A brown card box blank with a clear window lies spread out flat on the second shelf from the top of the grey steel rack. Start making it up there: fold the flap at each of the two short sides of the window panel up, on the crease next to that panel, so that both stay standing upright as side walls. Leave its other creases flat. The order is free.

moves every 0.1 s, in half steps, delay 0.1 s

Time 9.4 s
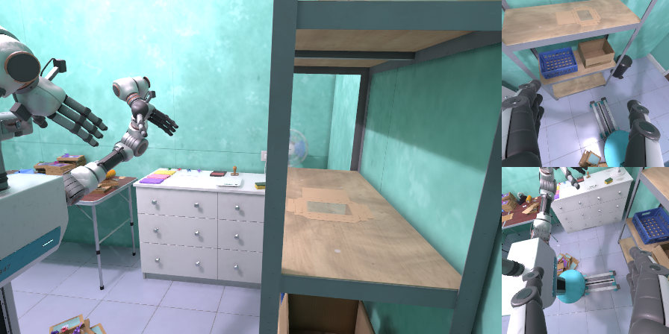C514 R395526418506567574598512482126t500425645i523574647m500574647r477574647e358550330 L414541528566568467453502412126t500576645i523426647m500426647r477426647e362566597

hold
Li500498499r500498499
Li500490495r500490495
Li500486493r500486493
Li500480489r500480489
Li500484491r500484491
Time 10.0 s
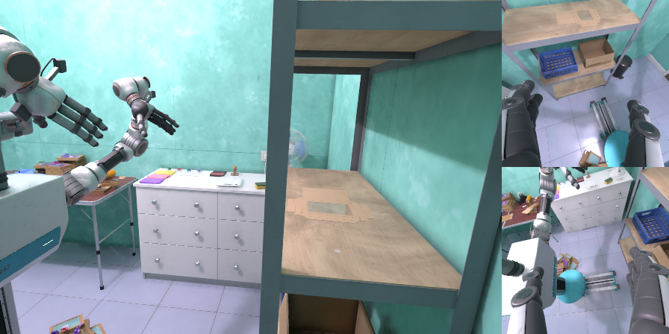C514 R395526418506567574598512482126t500425645i523574647m500574647r477574647e358550330 L414541528566568467453502412126t500576645i523413640m500426647r477413640e362566597

Li500487491r500487491
Li500491492r500491492
hold
hold
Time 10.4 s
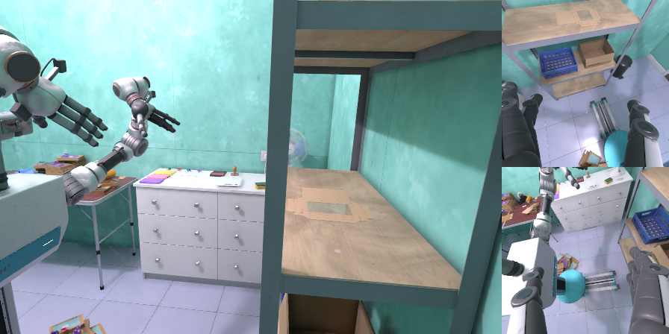C514 R395526418506567574598512482126t500425645i523574647m500574647r477574647e358550330 L414541528566568467453502412126t500576645i523400631m500426647r477400631e362566597

hold
R500502500e499498496 L500502500i500499500r500499500e499498504
Re499494489 Le496496507
Re498490487 Le493492510
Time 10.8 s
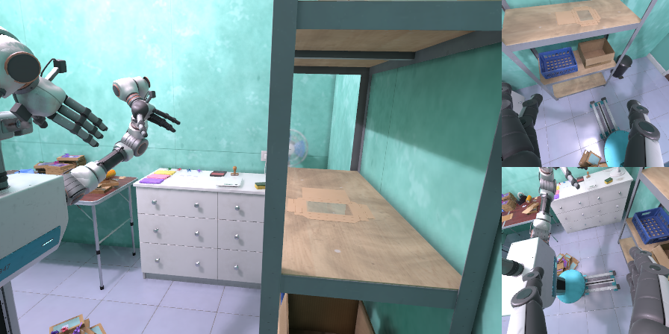C514 R395526418506567574598512482126t500425645i523574647m500574647r477574647e358549329 L414541528566568467453503412126t500576645i523397628m500426647r477397628e362565598

Re497488484 Le492490512
Re497486482 Le491488514
Re498484480 Le489486515
Re497484482 Le487486515
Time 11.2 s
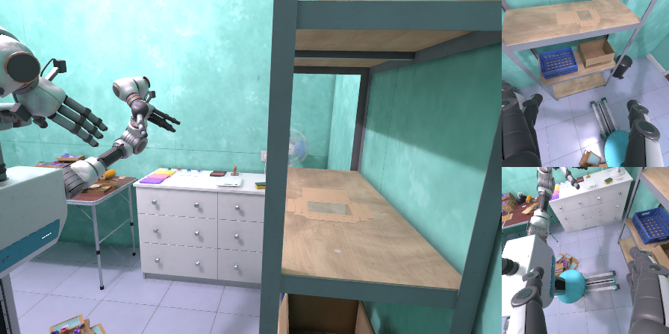C514 R395526418506567574598512482126t500425645i523574647m500574647r477574647e358546325 L414541528566568467454503411126t500576645i523398629m500426647r477398629e360563601

Re497484482 Le488486513
Re497484484 Le488486513
Re496484486 Le488486511
Re497486489 L500500500e491488508
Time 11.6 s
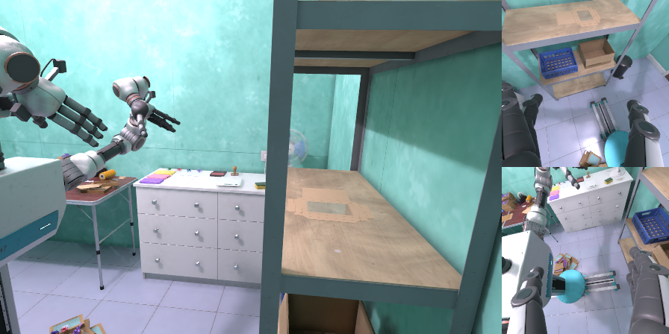C514 R395526418506567574598512482126t500425645i523574647m500574647r477574647e357543322 L414541528566568467454503412126t500576645i523398629m500426647r477398629e357560604

R500498500e499488491 Le494490506
Re499492496 L500498500
hold
hold
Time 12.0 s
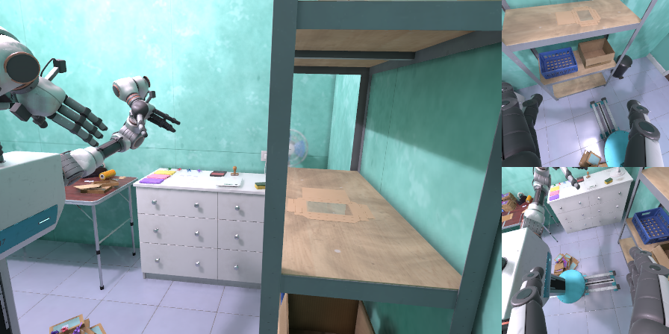C514 R395526418506567574598512482126t500425645i523574647m500574647r477574647e356541320 L414541528566568467453502412126t500576645i523398629m500426647r477398629e356558605

hold
hold
R511510518493500496500t500504500i500496500m500496500r500496500 L513508500504506501500t500496500m500505500
R523522541486502491500t500510500i500490500m500490500r500490500 L528516498510514501500t500490500m500510500
R538532565478502489500t500511500i500488500m500488500r500488500 L546524500516520503500t500488500m500512500
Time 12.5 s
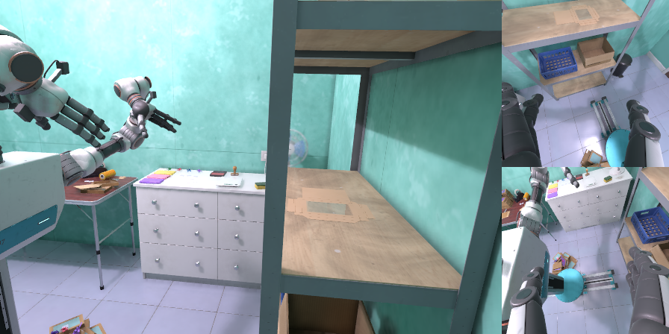C514 R397529421508570571598508481123t500428646i523569647m500569647r477569647e359539324 L417542528564570467449505414123t500572645i523398629m500431647r477398629e357559604

R546540578473502485500t500510499i500489499m500489499r500489499e536452564 L555530499518524502500t500490500m500511500
R547546582470504482500t500508499i500490499m500490499r500490499 L558534497520526502500t500492500m500511500
R545546582470504482500t500507500i500489500m500489500r500489500 L556532497520526502500t500493500m500511500
R545544584470504482500t500506500i500488500m500488500r500488500 L556530495520526502500t500494500m500511500
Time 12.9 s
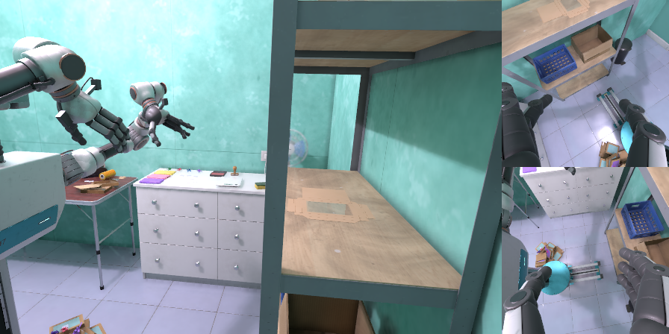C514 R408538438518582554597493479098t500439645i523555646m500555646r477555646e367529339 L429549527555576466433516427098t500561646i523398629m500445647r477398629e364559601

R548546585470504482500t500507500i500487500m500487500r500487500 L558532496520526502500t500494499m500511500
R548546585470502482500t500508500i500488500m500488500r500488500e525456600 L559532498520526502500t500493499m500511495e529494482
R547546582470502482500t500508499i500488500m500488500r500488500 L558532497521526500500t500492499m500511491
R545546582471504480500t500509499i500488500m500488500r500488500 L556530495521526500500t500492500m500512486
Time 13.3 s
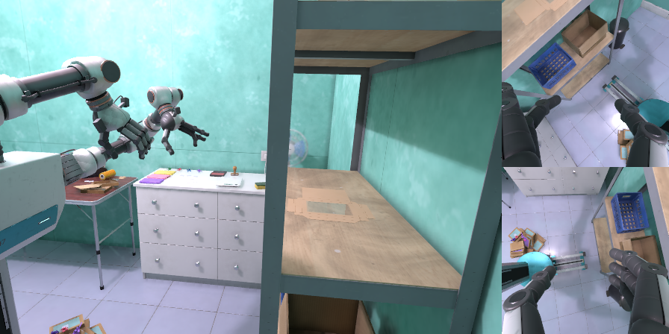C514 R419549456529589534595476481077t500447645i523541647m500541647r477541647e374520361 L442557527547582468420525446077t500553645i523398629m500459643r477398629e371557597

R547546584471504480500t500510500i500488500m500488500r500488500 L556532495520526502500t500491499m500511488
R548546585470504482500t500511500i500488500m500488500r500488500 L558532496520526502500t500491495m500504493
R548548585472504483500t500511500i500495500m500495500r500495500 L558532496518526502500t500490492m500504496
R547548584472502483500t500511500i500495500m500495500r500495500e500500632 L556532495518526502500t500491489
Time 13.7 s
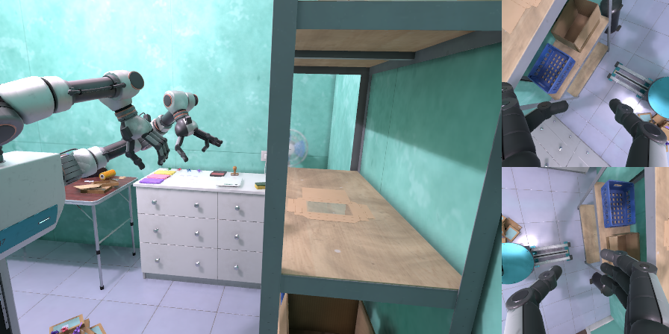C514 R429559474541590513591461486054t500457645i523529647m500529647r477529647e378517389 L454564526539588472410529467057t500543642i523398629m500468632r477398629e380557590

R546546580472502483500t500512500i500497500m500497500r500497500 L554530496521526500500t500488487m500502499
R536536564478502484500t500512500 L543524497517520499500t500489495i500501501m500507498r500501501
R523524545485502489500t500503500 L528516496511514499500t500502501i500500499m500501500r500500499
R512512521492500493500t500512497i500492498m500492498r500492498 L514506496t500501498m500499500
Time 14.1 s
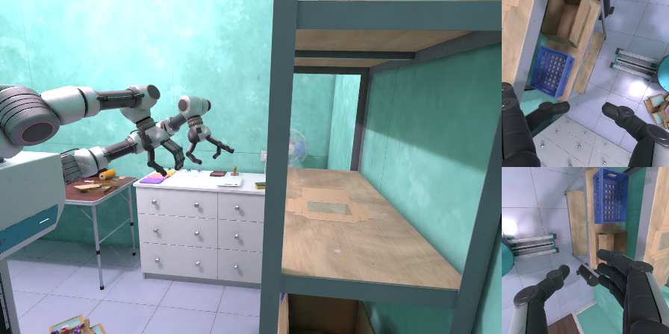C514 R437567488550587496586450492040t500469645i523526647m500526647r477526647e377521413 L463569525534591477406531486041t500532632i523398630m500473630r477398630e387556584

Rt500504500i500499500m500499500r500499500 Lt500501497i500499499m500497501r500499499
Rt500508498i500497499m500497499r500497499 Lt500497497m500501500
R500498500501500498500t500500501i500503501m500503501r500503501 Lt500494500i500499499m500512496r500499499
Lt500501500i500497497m500499500r500497497
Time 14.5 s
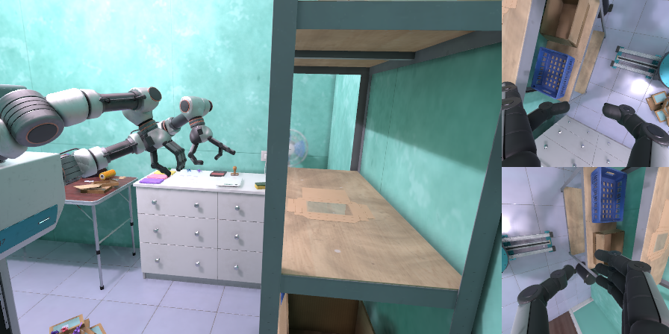C514 R438567488551586496586449493030t500475644i523523646m500523646r477523646e377521414 L464569525534591477406532486041t500532630i523400631m500474630r477400631e387556584

Lt500500499i500497497r500497497 B505500499
B514500497
B524500494
L509506499501500503500 B533500492
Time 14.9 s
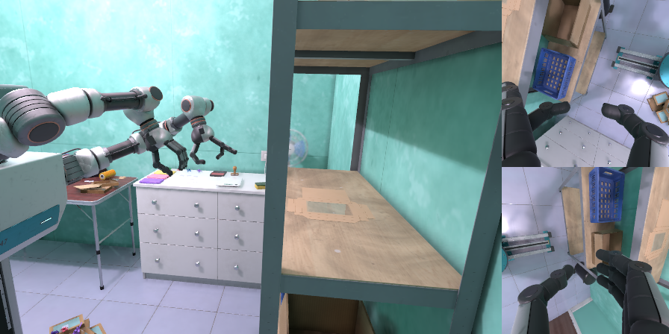C514 R442567487552585495585448492034t500473645i523525647m500525647r477525647e381521413 L469569523534591477406532487043t500532629i523400632m500471630r477400632e394556582

B541500490
B549501488
B555502487
B560502486
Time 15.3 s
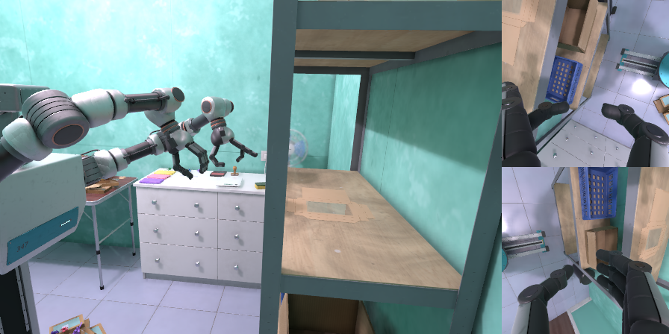C514 R464567479551586493585448489034t500473645i523525647m500525647r477525647e400521408 L492569515533591476405531490044t500532629i523400632m500470630r477400632e419556577

B564502485
B567504484
B568505483
B567505483
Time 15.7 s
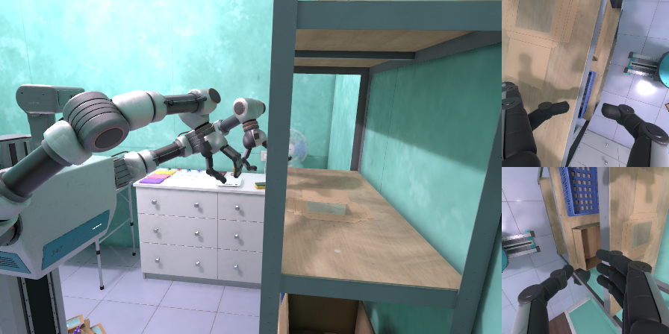C514 R495567469551586491584448485034t500473645i523525647m500525647r477525647e427521401 L524570503531592475405531495044t500532629i523400632m500470630r477400632e453556568

B565506484
R498500499 B563507485
B558507486
B552506488
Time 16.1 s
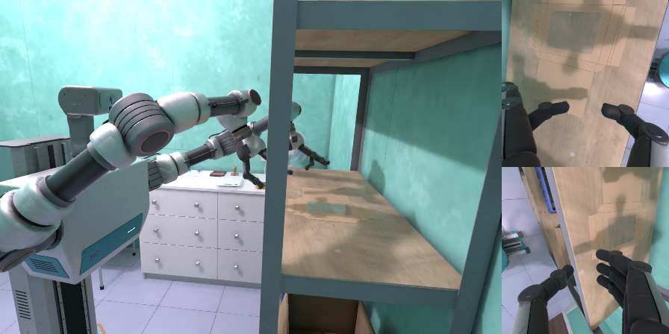C514 R523568459550586489584449481034t500473645i523525647m500525647r477525647e452521394 L554570492530592473405531500044t500532629i523400632m500470630r477400632e486556560

B545506489
B538506491
B529505493
B520503495
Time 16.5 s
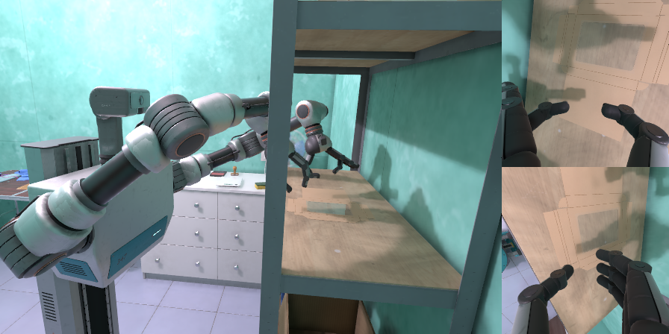C514 R541568453550586487583449479034t500473645i523525647m500525647r477525647e468521390 L573570485529592472405531502044t500532629i523400632m500470630r477400632e507556555

B510501497
hold
L494496500
hold
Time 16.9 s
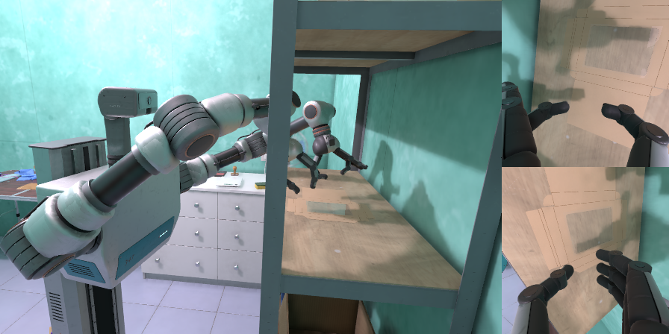C514 R543567452550586487583448478034t500473645i523525647m500525647r477525647e470521389 L575569484529592472405531503044t500532629i523400632m500470630r477400632e510556554

hold
hold
hold
hold
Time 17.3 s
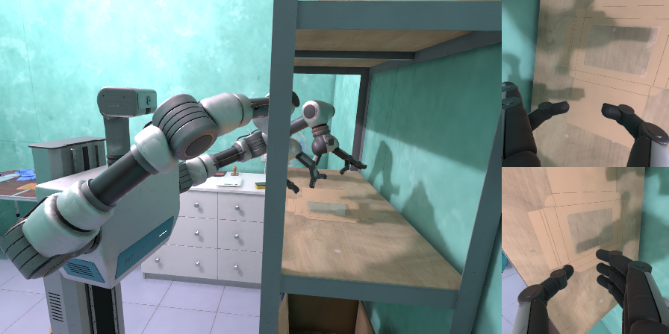C514 R543568452550586487583449478034t500473645i523525647m500525647r477525647e470521389 L575570484529592472405531503044t500532629i523400632m500470630r477400632e510556554

hold
R510512495499500496500
R523526486497500489500
R532540479496500486500
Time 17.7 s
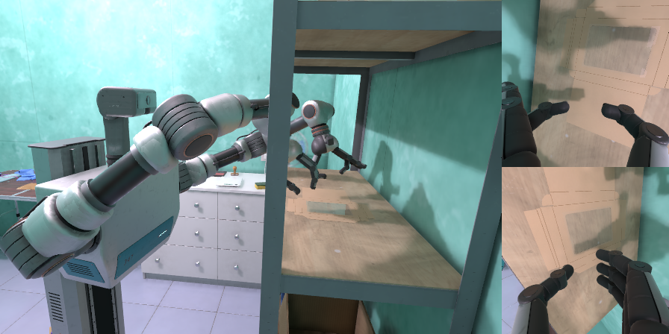C514 R546570451553584486581445479034t500473645i523525647m500525647r477525647e470521389 L575570484529591472405531503044t500532629i523400632m500470630r477400632e510556555

R535546477497500484500
R528542484497502489500
R515532492
R505518497
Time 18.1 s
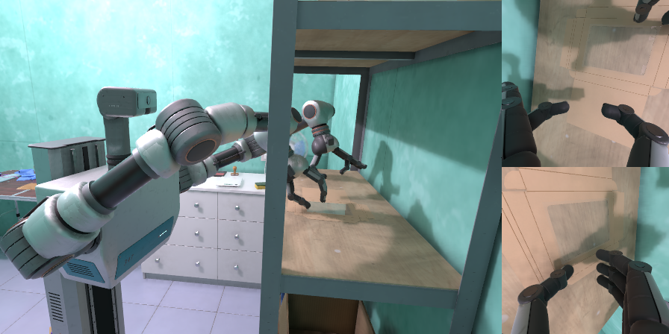C514 R552579447559579484576439479034t500473645i523525647m500525647r477525647e473523387 L575570484529592472405531503044t500532629i523400632m500470630r477400632e510556555

hold
R500500500
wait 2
R497504501
R496506501500498500500
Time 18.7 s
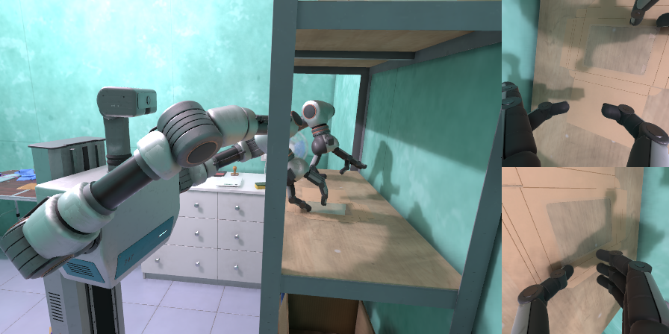C514 R552580447559579484576439479034t500473645i523525647m500525647r477525647e473524387 L575570484529592472405531503044t500532629i523400632m500470630r477400632e510556554

R496506501
R498504499
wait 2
Rt500497501
hold
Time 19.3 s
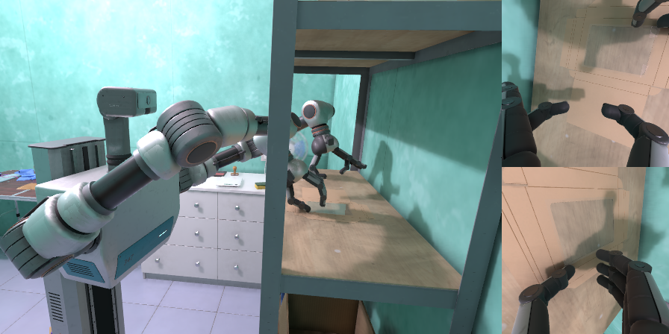C514 R551580447559579485576439480032t500475644i523525647m500525647r477525647e473524386 L575570484529591472405531503044t500532629i523400632m500470630r477400632e510556555

hold
Rt500496501 L505506485503500503500
R500504500 L508510469508502507500
R494504498 L511516451511502512500
R487504500t500495501 L515520440514502515500
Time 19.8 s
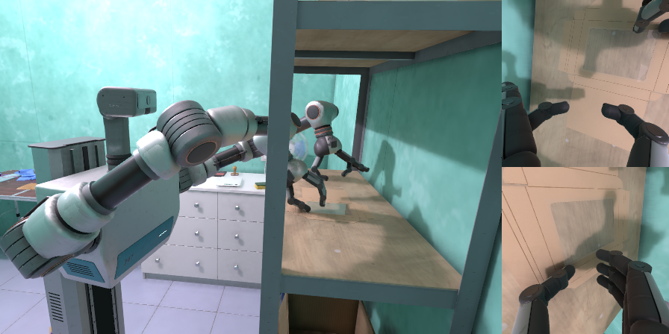C514 R550581447559579484576439480032t500475644i523525647m500525647r477525647e473523386 L576571478524594476404526505044t500532629i523400632m500470630r477400632e514554547

R480502502t500494502 L517522434516502516500
R476502503 L516522436515502513500
R477502501t500493502 L516522438515502513500
R482502503 L516520438514504515500
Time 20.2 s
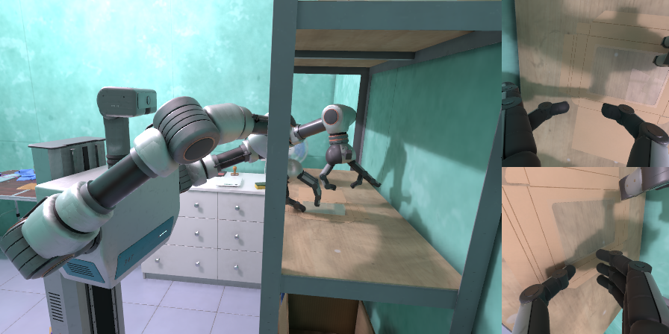C514 R546581448560579485576438480032t500475645i523525647m500525647r477525647e471521385 L580576464512598487401514509044t500532629i523400632m500470630r477400632e521551528

Rt500492502 L516522436514504515500
L516526436515502513500
R500504500t500492502 L516528438513502511500
Rt500492501 L514530444510502509500
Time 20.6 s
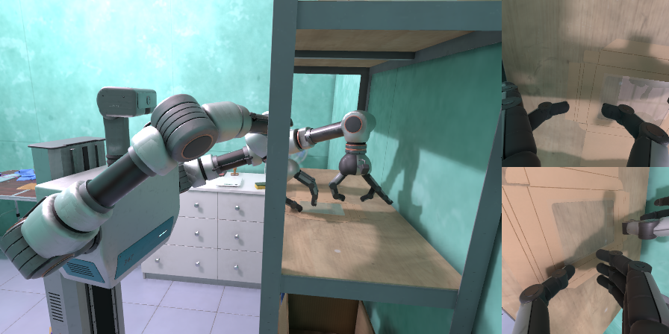C514 R545580448560579485576439480032t500475645i523525647m500525647r477525647e471521385 L583582450501600497401502512044t500532629i523400632m500470630r477400632e524551505

Rt500491501 L509528459
L506524475502500501500
L503514490
Rt500491502
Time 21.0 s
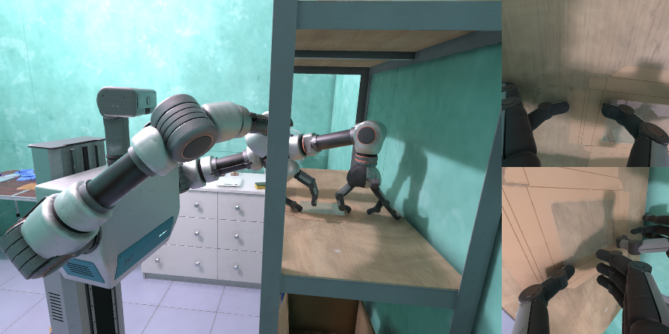C514 R545580448559579485576439480033t500474645i523525647m500525647r477525647e471521385 L584587444499600500401499512044t500532629i523400632m500470630r477400632e525553496

hold
hold
Rt500490502
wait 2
L501504496502502501500
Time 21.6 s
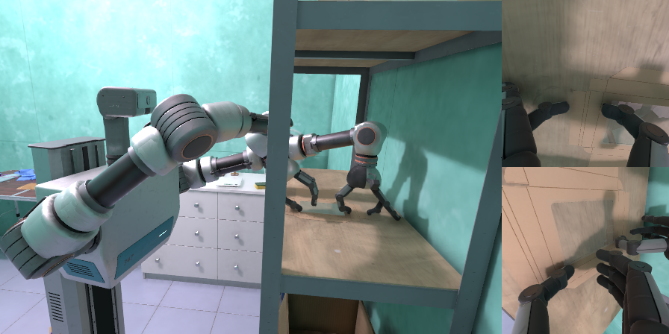C514 R545580448560579485576438480033t500474645i523525647m500525647r477525647e471521385 L584587444499600500401499512044t500532629i523400632m500470630r477400632e525553497

L502510494502504501500
L502510494
Rt500490502 L501506498
L500504500r500497497
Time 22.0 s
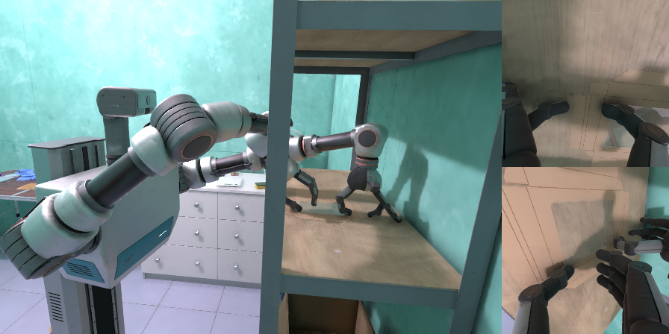C514 R545580448560579485576438480033t500474645i523525647m500525647r477525647e471521385 L584588443499600500401499514044t500532629i523400631m500470630r477400631e525553495

Lr500497497
Li500497497
Rt500489502 Li500496496r500496496
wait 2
Li500496495r500496495
Rt500490501 L497504501
L493504502i500496495r500495495
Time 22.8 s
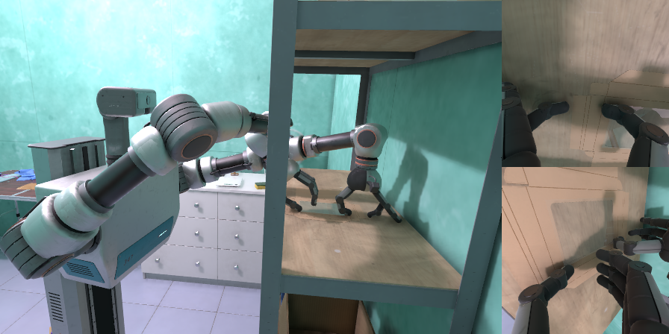C514 R545580448560579485576438480034t500473645i523525647m500525647r477525647e471521385 L584588443499600500401499514044t500531629i523399631m500470630r477399631e525553496

L491504503i500496495m500500501r500495494
L489502503i500496494r500496494
L491502501i500496494r500498498
L493498502i500497496m500501501r500499499
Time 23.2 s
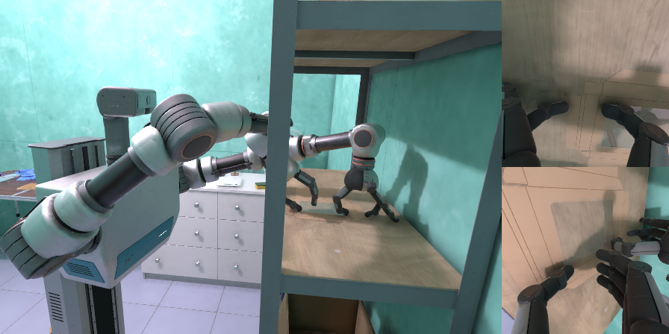C514 R545580448560579485576438480034t500473644i523525647m500525647r477525647e471521385 L582588444499600500401499514045t500532629i523399630m500469630r477398630e525553499

Rt500491502 L496494501i500498498
L497492501i500499499m500503500
L498490499r500497497
Rt500492502 L496488501m500505499
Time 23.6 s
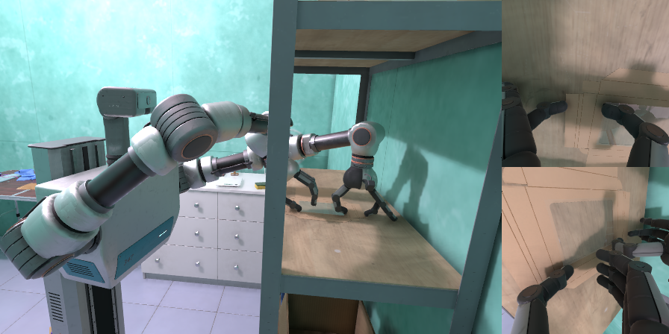C514 R545580448559579485576439480034t500473644i523525647m500525647r477525647e471521385 L581587444499600500401499514046t500532629i523400631m500467632r477399631e525553499

L496488501
L493488502i500496496m500506498
R502506501t500493502 L491486501
L491486501m500507497
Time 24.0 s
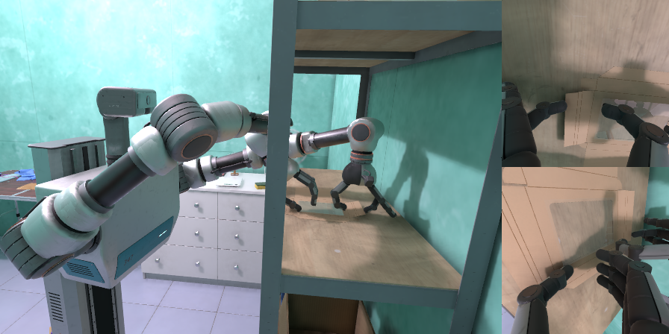C514 R545580448559579485576439480035t500472645i523525647m500525647r477525647e471521385 L580583444499600500401499514047t500532629i523400631m500467632r477399631e524551499

L489486501m500508497
Rt500494502 L491492501m500508497
Lm500509498
Rt500495502 Lm500506499
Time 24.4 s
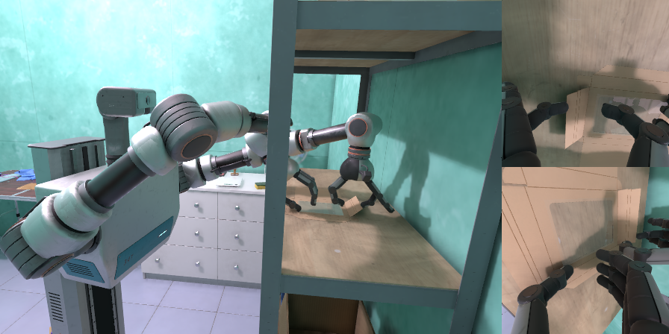C514 R544580448559579485576439480035t500473645i523525647m500525647r477525647e471521385 L578581444499600500401499514044t500532629i523400631m500470629r477399631e524550500

Lm500506500
Rt500495501
Lm500505501
Rt500495501
hold
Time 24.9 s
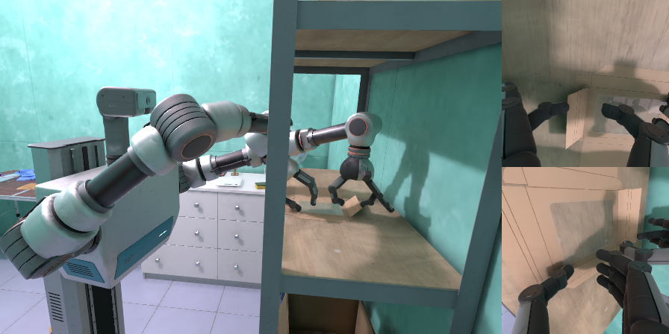C514 R544580448559579485577439480034t500473645i523525647m500525647r477525647e471521385 L578581444499600500401499514044t500532629i523400631m500470630r477399631e524550500

hold
hold
Rt500496501 L512500502m500506500
L523500507
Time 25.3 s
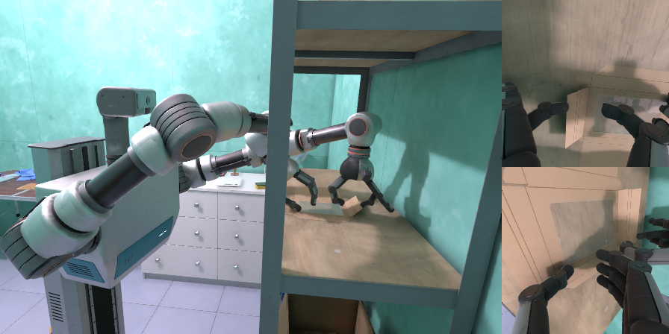C514 R544580448559579485577439480034t500473645i523525647m500525647r477525647e471521385 L579581444499600500401499514042t500532629i523400631m500472630r477399631e524550499

L527506528m500502500
L525516548m500497500
L518524561m500495500
L511526558
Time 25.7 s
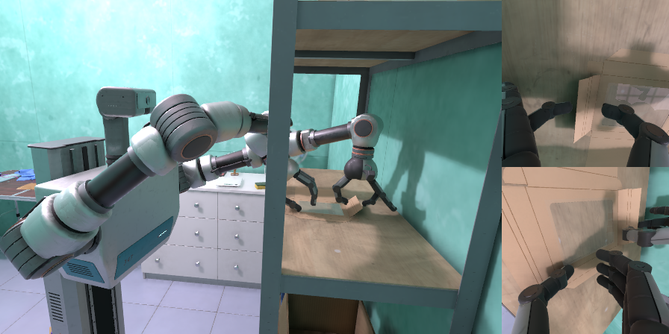C514 R544580448559579485576439480034t500473645i523525647m500525647r477525647e471521385 L584583453499600500401499514041t500532629i523400631m500473630r477399631e525551504

L500520540
L489510520
Rt500496501 L483502507
L480498504
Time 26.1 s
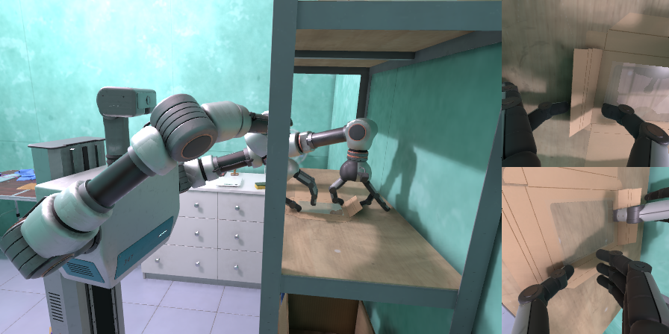C514 R544580448559579485577439480034t500473645i523525647m500525647r477525647e471521385 L582586459499600500401499514044t500532629i523400631m500470630r477399631e525553512

L480494504
L484488503
L487488502
L487490502
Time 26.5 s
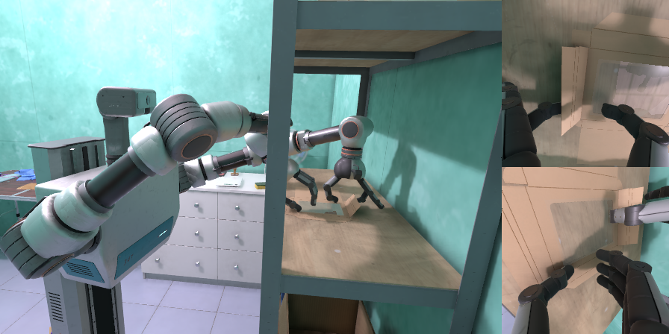C514 R544580448559579485576439480034t500473645i523525647m500525647r477525647e471521385 L578584460499600501401499514044t500532629i523400631m500470630r477399631e524552516

L489492503
L489492503
L489496501e495488509
L492498499e493486508
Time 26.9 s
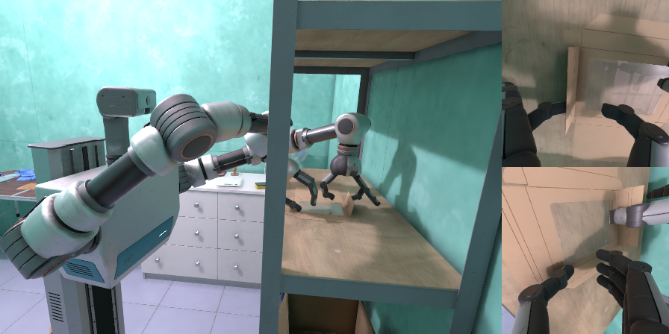C514 R544580448559579485577439480034t500473645i523525647m500525647r477525647e471521385 L575582460499600500401499514044t500532629i523400631m500470630r477399631e523551518

L496500501
hold
hold
hold
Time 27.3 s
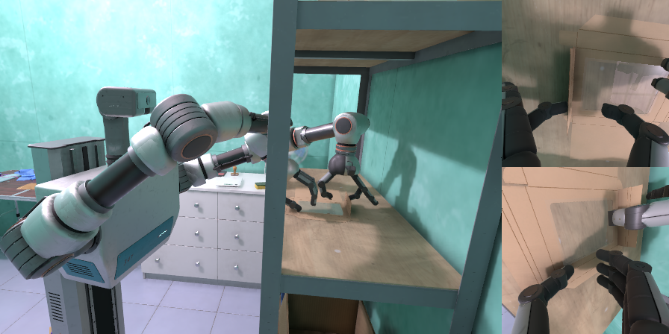C514 R544580448559579485576439480034t500473645i523525647m500525647r477525647e471521385 L574582460499600500401499514044t500532629i523400631m500470630r477399631e523550519

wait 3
L504502501
hold
hold
Rt500496501
hold
R503504499 L503502497
R498492499 L512502489499500496500
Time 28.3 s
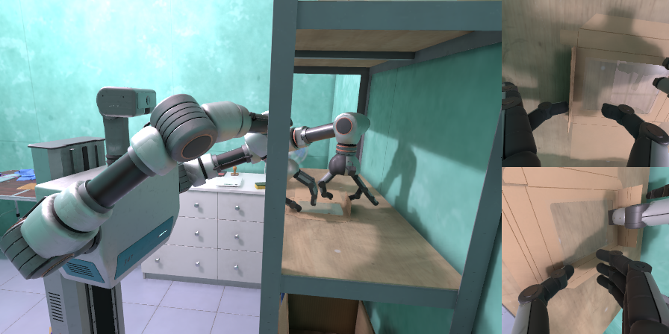C514 R544580448559579485576439480034t500473645i523525647m500525647r477525647e471521385 L575582460499600500401499514044t500532629i523400631m500470630r477399631e523550518

R491482501 L521504480498500493500
R475476507499492497500t500499500 L512504468499500489500
R458476512499484497500t500502500 L500504462499500485500
R448482513500480500500t500503499 L492502460497500484500
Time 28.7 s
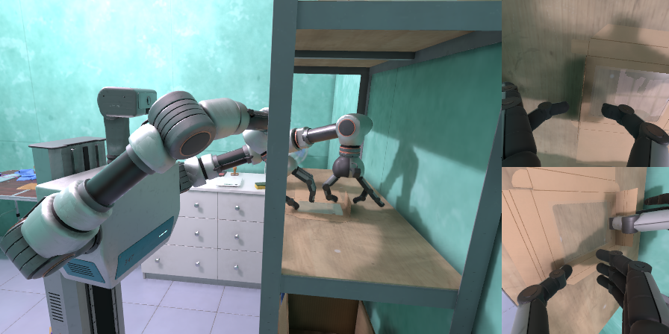C514 R541576449561578487577438483037t500470646i523525647m500525647r477525647e468517383 L578583455505600500401505514044t500532629i523400631m500470630r477399631e523550515

R446494516500478500500e480478477 L489504461497500484500
R451508516500480500500e483482480 L491508462497500484500
R456518513501482503500t500501500e491490482 L493510464497500484500
R470522507e499498489 L494510473499500489500
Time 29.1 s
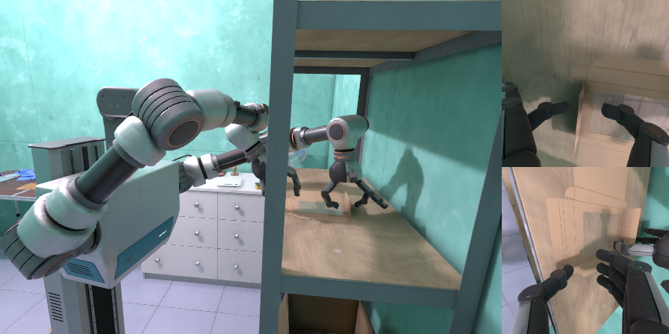C514 R529576453562578496578438495034t500473645i523525647m500525647r477525647e464513378 L576584446517598498402517514044t500532629i523400631m500470630r477399631e523549515

R487522502 L497512484499500496500
R497514501 L499514496
R501506503 L502512501
hold
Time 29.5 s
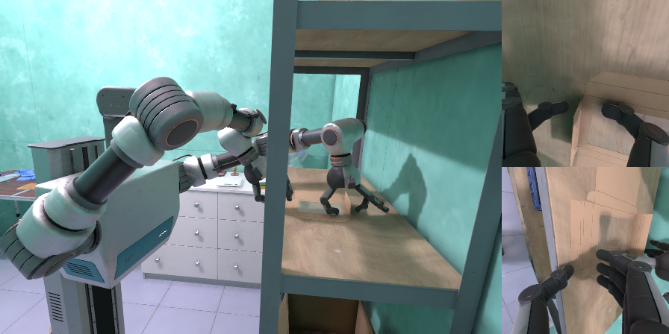C514 R527580453562579498579438497034t500473645i523525647m500525647r477525647e465514378 L575587443521598497403521514044t500531629i523400631m500470630r477399631e523550515

L500504500
hold
hold
hold
R501506498 Lt500501501
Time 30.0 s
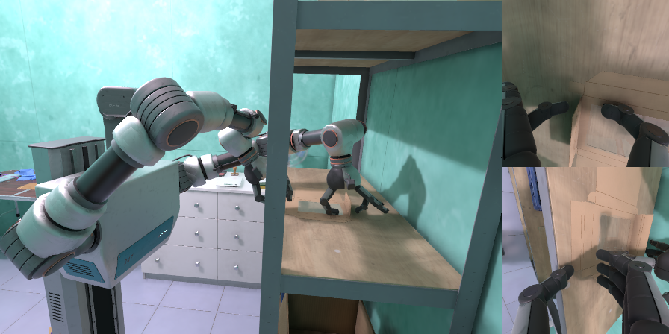C514 R527580453562579498579438497034t500473645i523525647m500525647r477525647e465514378 L575587443520598497403521514043t500531628i523400631m500470630r477399631e523550515

R501510498498500499500
R503506499
R506504500
R509504499t500498501 Lt500501501
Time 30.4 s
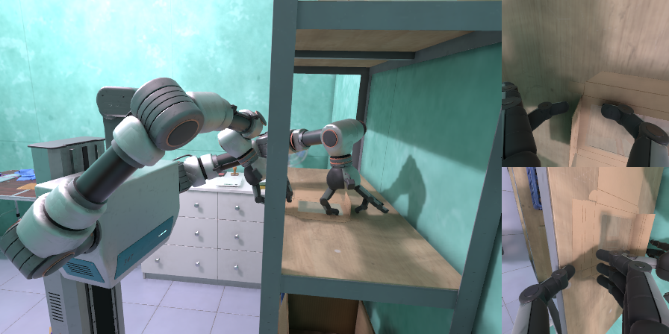C514 R527581453562579497579438498032t500475644i523525647m500525647r477525647e465514378 L575587444520598497403521514043t500531628i523400631m500470630r477399631e523550515

R511504499t500497501 Lt500501502
R513504498 Lt500502502
R513502498t500496501
R511500497
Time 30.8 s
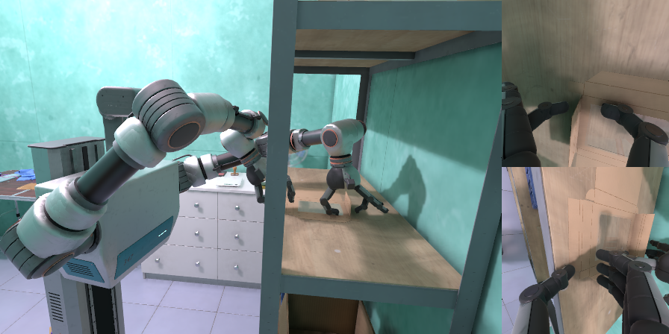C514 R528580453562579497579438498033t500474645i523525647m500525647r477525647e466515378 L575587444520598497403521514043t500531629i523400631m500470630r477399631e523550515

R509498499
R507494498
R507492498
R507490498 Lt500503501
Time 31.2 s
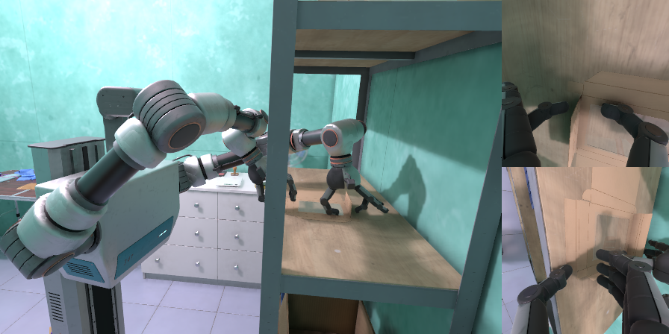C514 R530579453561579497579438498037t500470646i523525647m500525647r477525647e466515378 L575587443520598497403520514043t500531629i523400631m500470630r477399631e523550515

R508488501t500502499
R509486499t500503499
R509486499t500504499
R513486498t500505499
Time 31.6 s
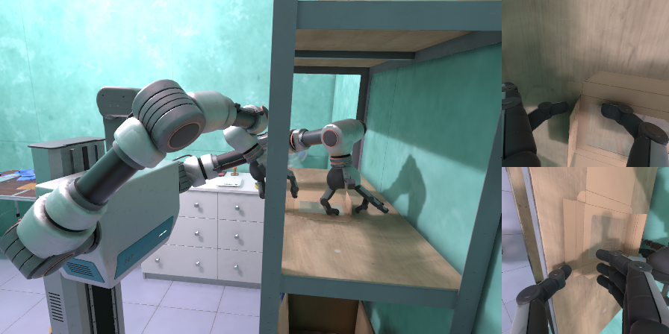C514 R531576453562579497579438498038t500470645i523525647m500525647r477525647e466515378 L575587443520598497403521514043t500531629i523400631m500470630r477399631e523550515

R513486498t500505499 Lt500503501
R509492499t500506499
hold
R504502499
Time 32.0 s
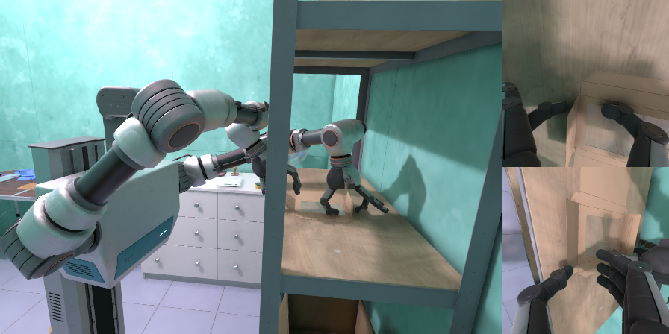C514 R532574452562579497579438498034t500473645i523525647m500525647r477525647e466515378 L575587443520598497403521514044t500531629i523400631m500470630r477399631e523550515

Rt500503500
hold
Rt500500501
Rt500499501
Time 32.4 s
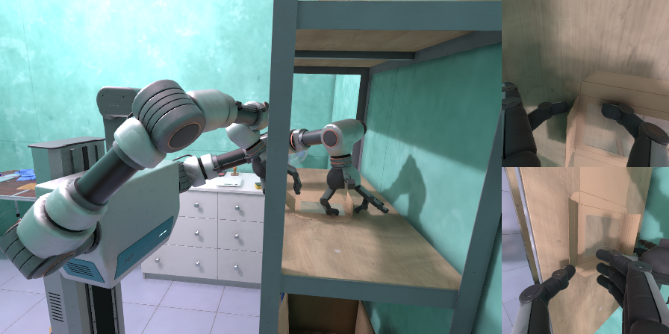C514 R532574452562579497579438498032t500476644i523525647m500525647r477525647e466515378 L575587443520598497403520514044t500532629i523400631m500470630r477399631e523550515

Rt500498501
Rt500498500
hold
Lt500503502
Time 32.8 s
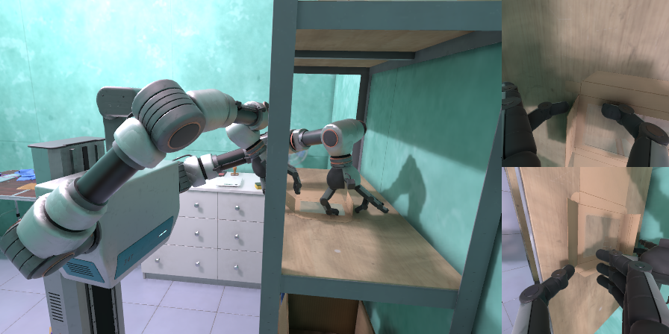C514 R532574452562579497579438498034t500474645i523525647m500525647r477525647e466515378 L575587443520598497403521514044t500532629i523400631m500470630r477399631e523550515

R500500500t500499500
R489500503
R479502506
R480510508
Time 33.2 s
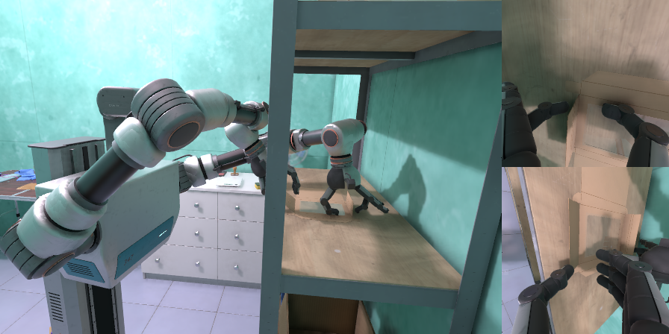C514 R530574453562579497578438498034t500473645i523525647m500525647r477525647e465514378 L575587443520598497403520514044t500532629i523400631m500470630r477399631e523550515

R490518512
R499526510
R504526508
R512516502
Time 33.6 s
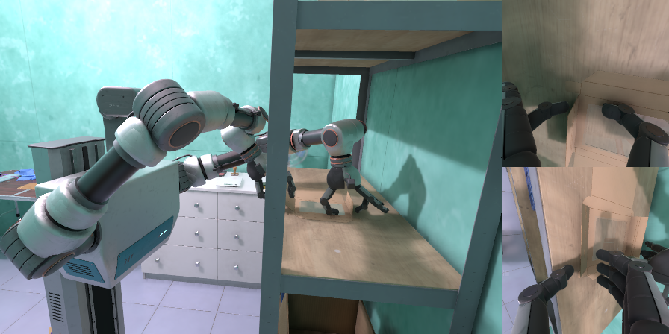C514 R529579455562579497579438498034t500473645i523525647m500525647r477525647e466515380 L575587443520598497403520514044t500532629i523400631m500470630r477399631e523550515

R518508497 Lt500502501
R520502496
R522496497
R522490497
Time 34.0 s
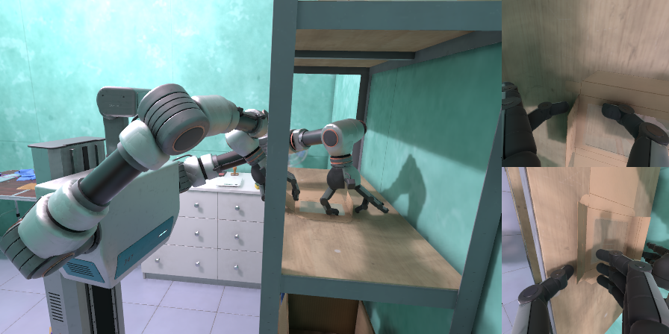C514 R533579454562579497579438498034t500473645i523525647m500525647r477525647e468517380 L575587443520598497403520514044t500532629i523400631m500470630r477399631e523550515

R520486498
R518484497
R516486497
R516490497 Lt500502502
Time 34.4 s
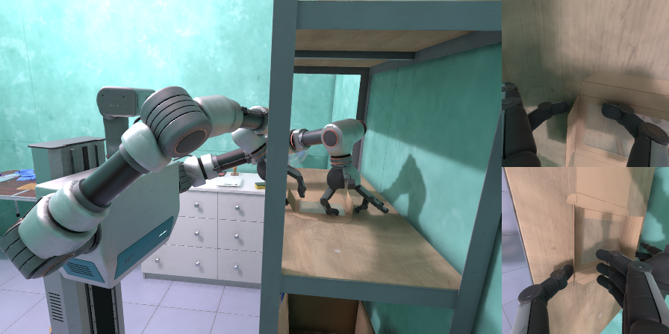C514 R537576454562579497579438498034t500473645i523525647m500525647r477525647e468518380 L575587443520598497403520514044t500532629i523400631m500470630r477399631e523550515

R517492499
R515494499
R511498499
hold
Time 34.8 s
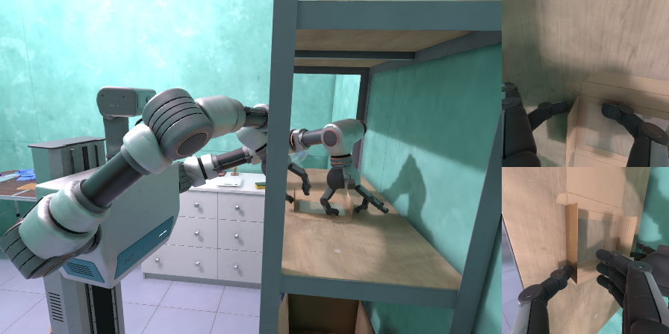C514 R540575453562579497579438498034t500473645i523525647m500525647r477525647e469519380 L575587443520598497403520514044t500532629i523400631m500470630r477399631e523550515

R503500499
hold
hold
hold
R489496501e490490499 L502484501
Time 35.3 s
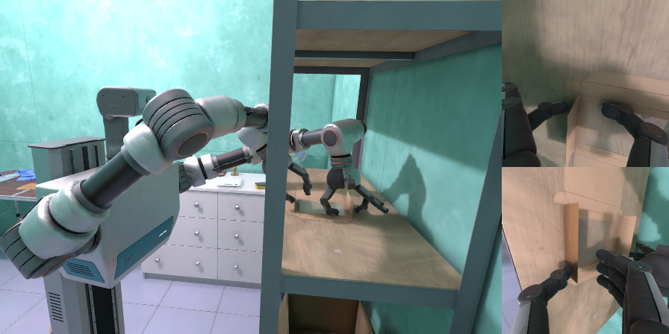C514 R540575453562579497579438498034t500473645i523525647m500525647r477525647e469519380 L575587443520598497403520514044t500532629i523400631m500470630r477399631e523550515

R477494501e484484497 L504462501
R462488500502500501500e482480492 L501436503t500499500
R451484503 L498420506t500499498
R450482505501500503500 L491418520499500497500
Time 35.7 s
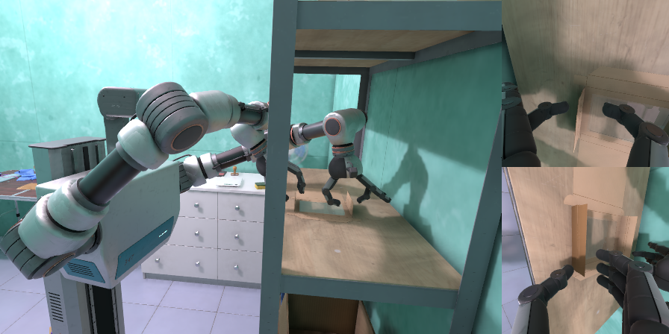C514 R532572453562579498579438497034t500473645i523525647m500525647r477525647e465514378 L576574444520598497403521514045t500533630i523400631m500470630r477399631e522544512

R453482508500500506500 L482430536495500496500t500499499
R455480515499500508500 L472450556489500494500
R456480519499500510500 L463470570485498493500
R457478522501500511500 L457484576482498490500
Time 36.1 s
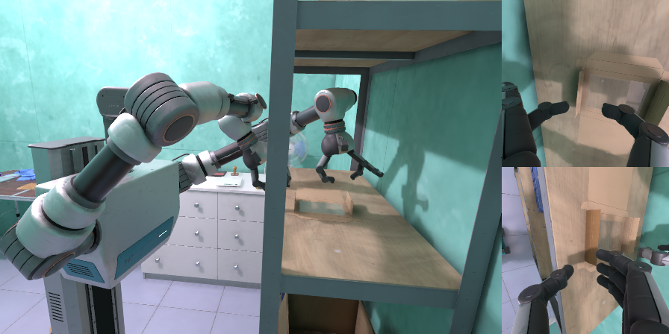C514 R522568456558582498582442497034t500473645i523525647m500525647r477525647e462511379 L570563455525596490404526511044t500532629i523400631m500470630r477399631e518541526

R462476521501500511500 L456490572480498489500
R470480516499500510500 L463494555485500493500
R480488510499500508500 L475496538490500497500
R491496503 L489500520494500500500
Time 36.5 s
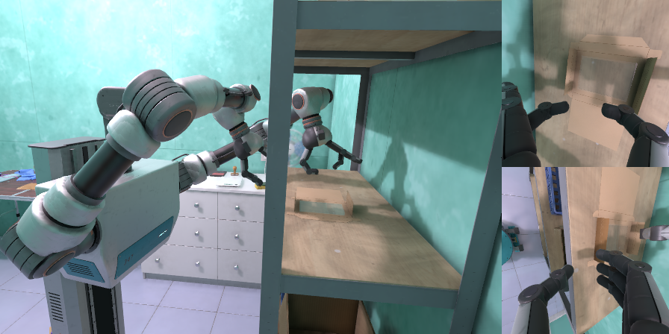C514 R515564460552586498585448497034t500473645i523525647m500525647r477525647e461511381 L562561468531593480406533508044t500532629i523400631m500470630r477399631e512546545

hold
hold
hold
hold
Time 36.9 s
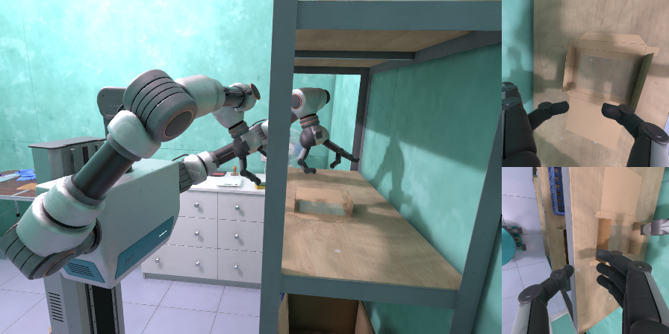C514 R515564460551586499586449497034t500473645i523525647m500525647r477525647e461511381 L562561468531593478406533507044t500532629i523400631m500470630r477399631e512547546

hold
L500498500
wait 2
L498500499
hold
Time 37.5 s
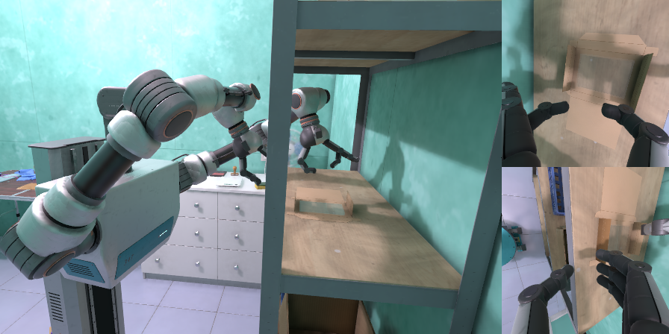C514 R515564460551586499586449497034t500473645i523525647m500525647r477525647e461511381 L562561468531593478406533507044t500532629i523400631m500470630r477399631e512547546

L500500500
hold
hold
hold
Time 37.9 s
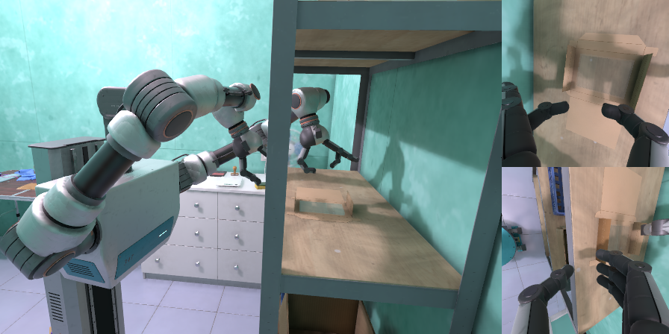C514 R515564460551586499586449497034t500473645i523525647m500525647r477525647e461511381 L562561468531593478406533507044t500532629i523400631m500470630r477399631e512547546

hold
hold
hold
hold
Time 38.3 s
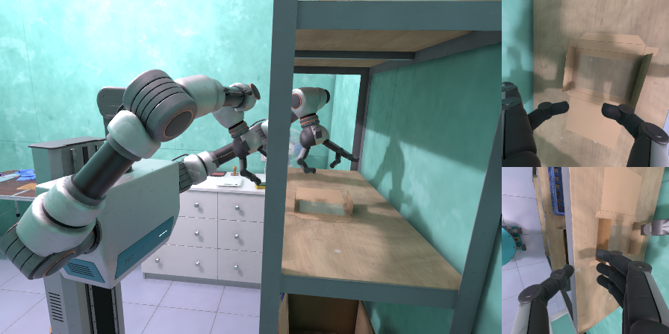C514 R515564460551586499586449497034t500473645i523525647m500525647r477525647e461511381 L562561468531593478406533507044t500532629i523400631m500470630r477399631e512547546

done
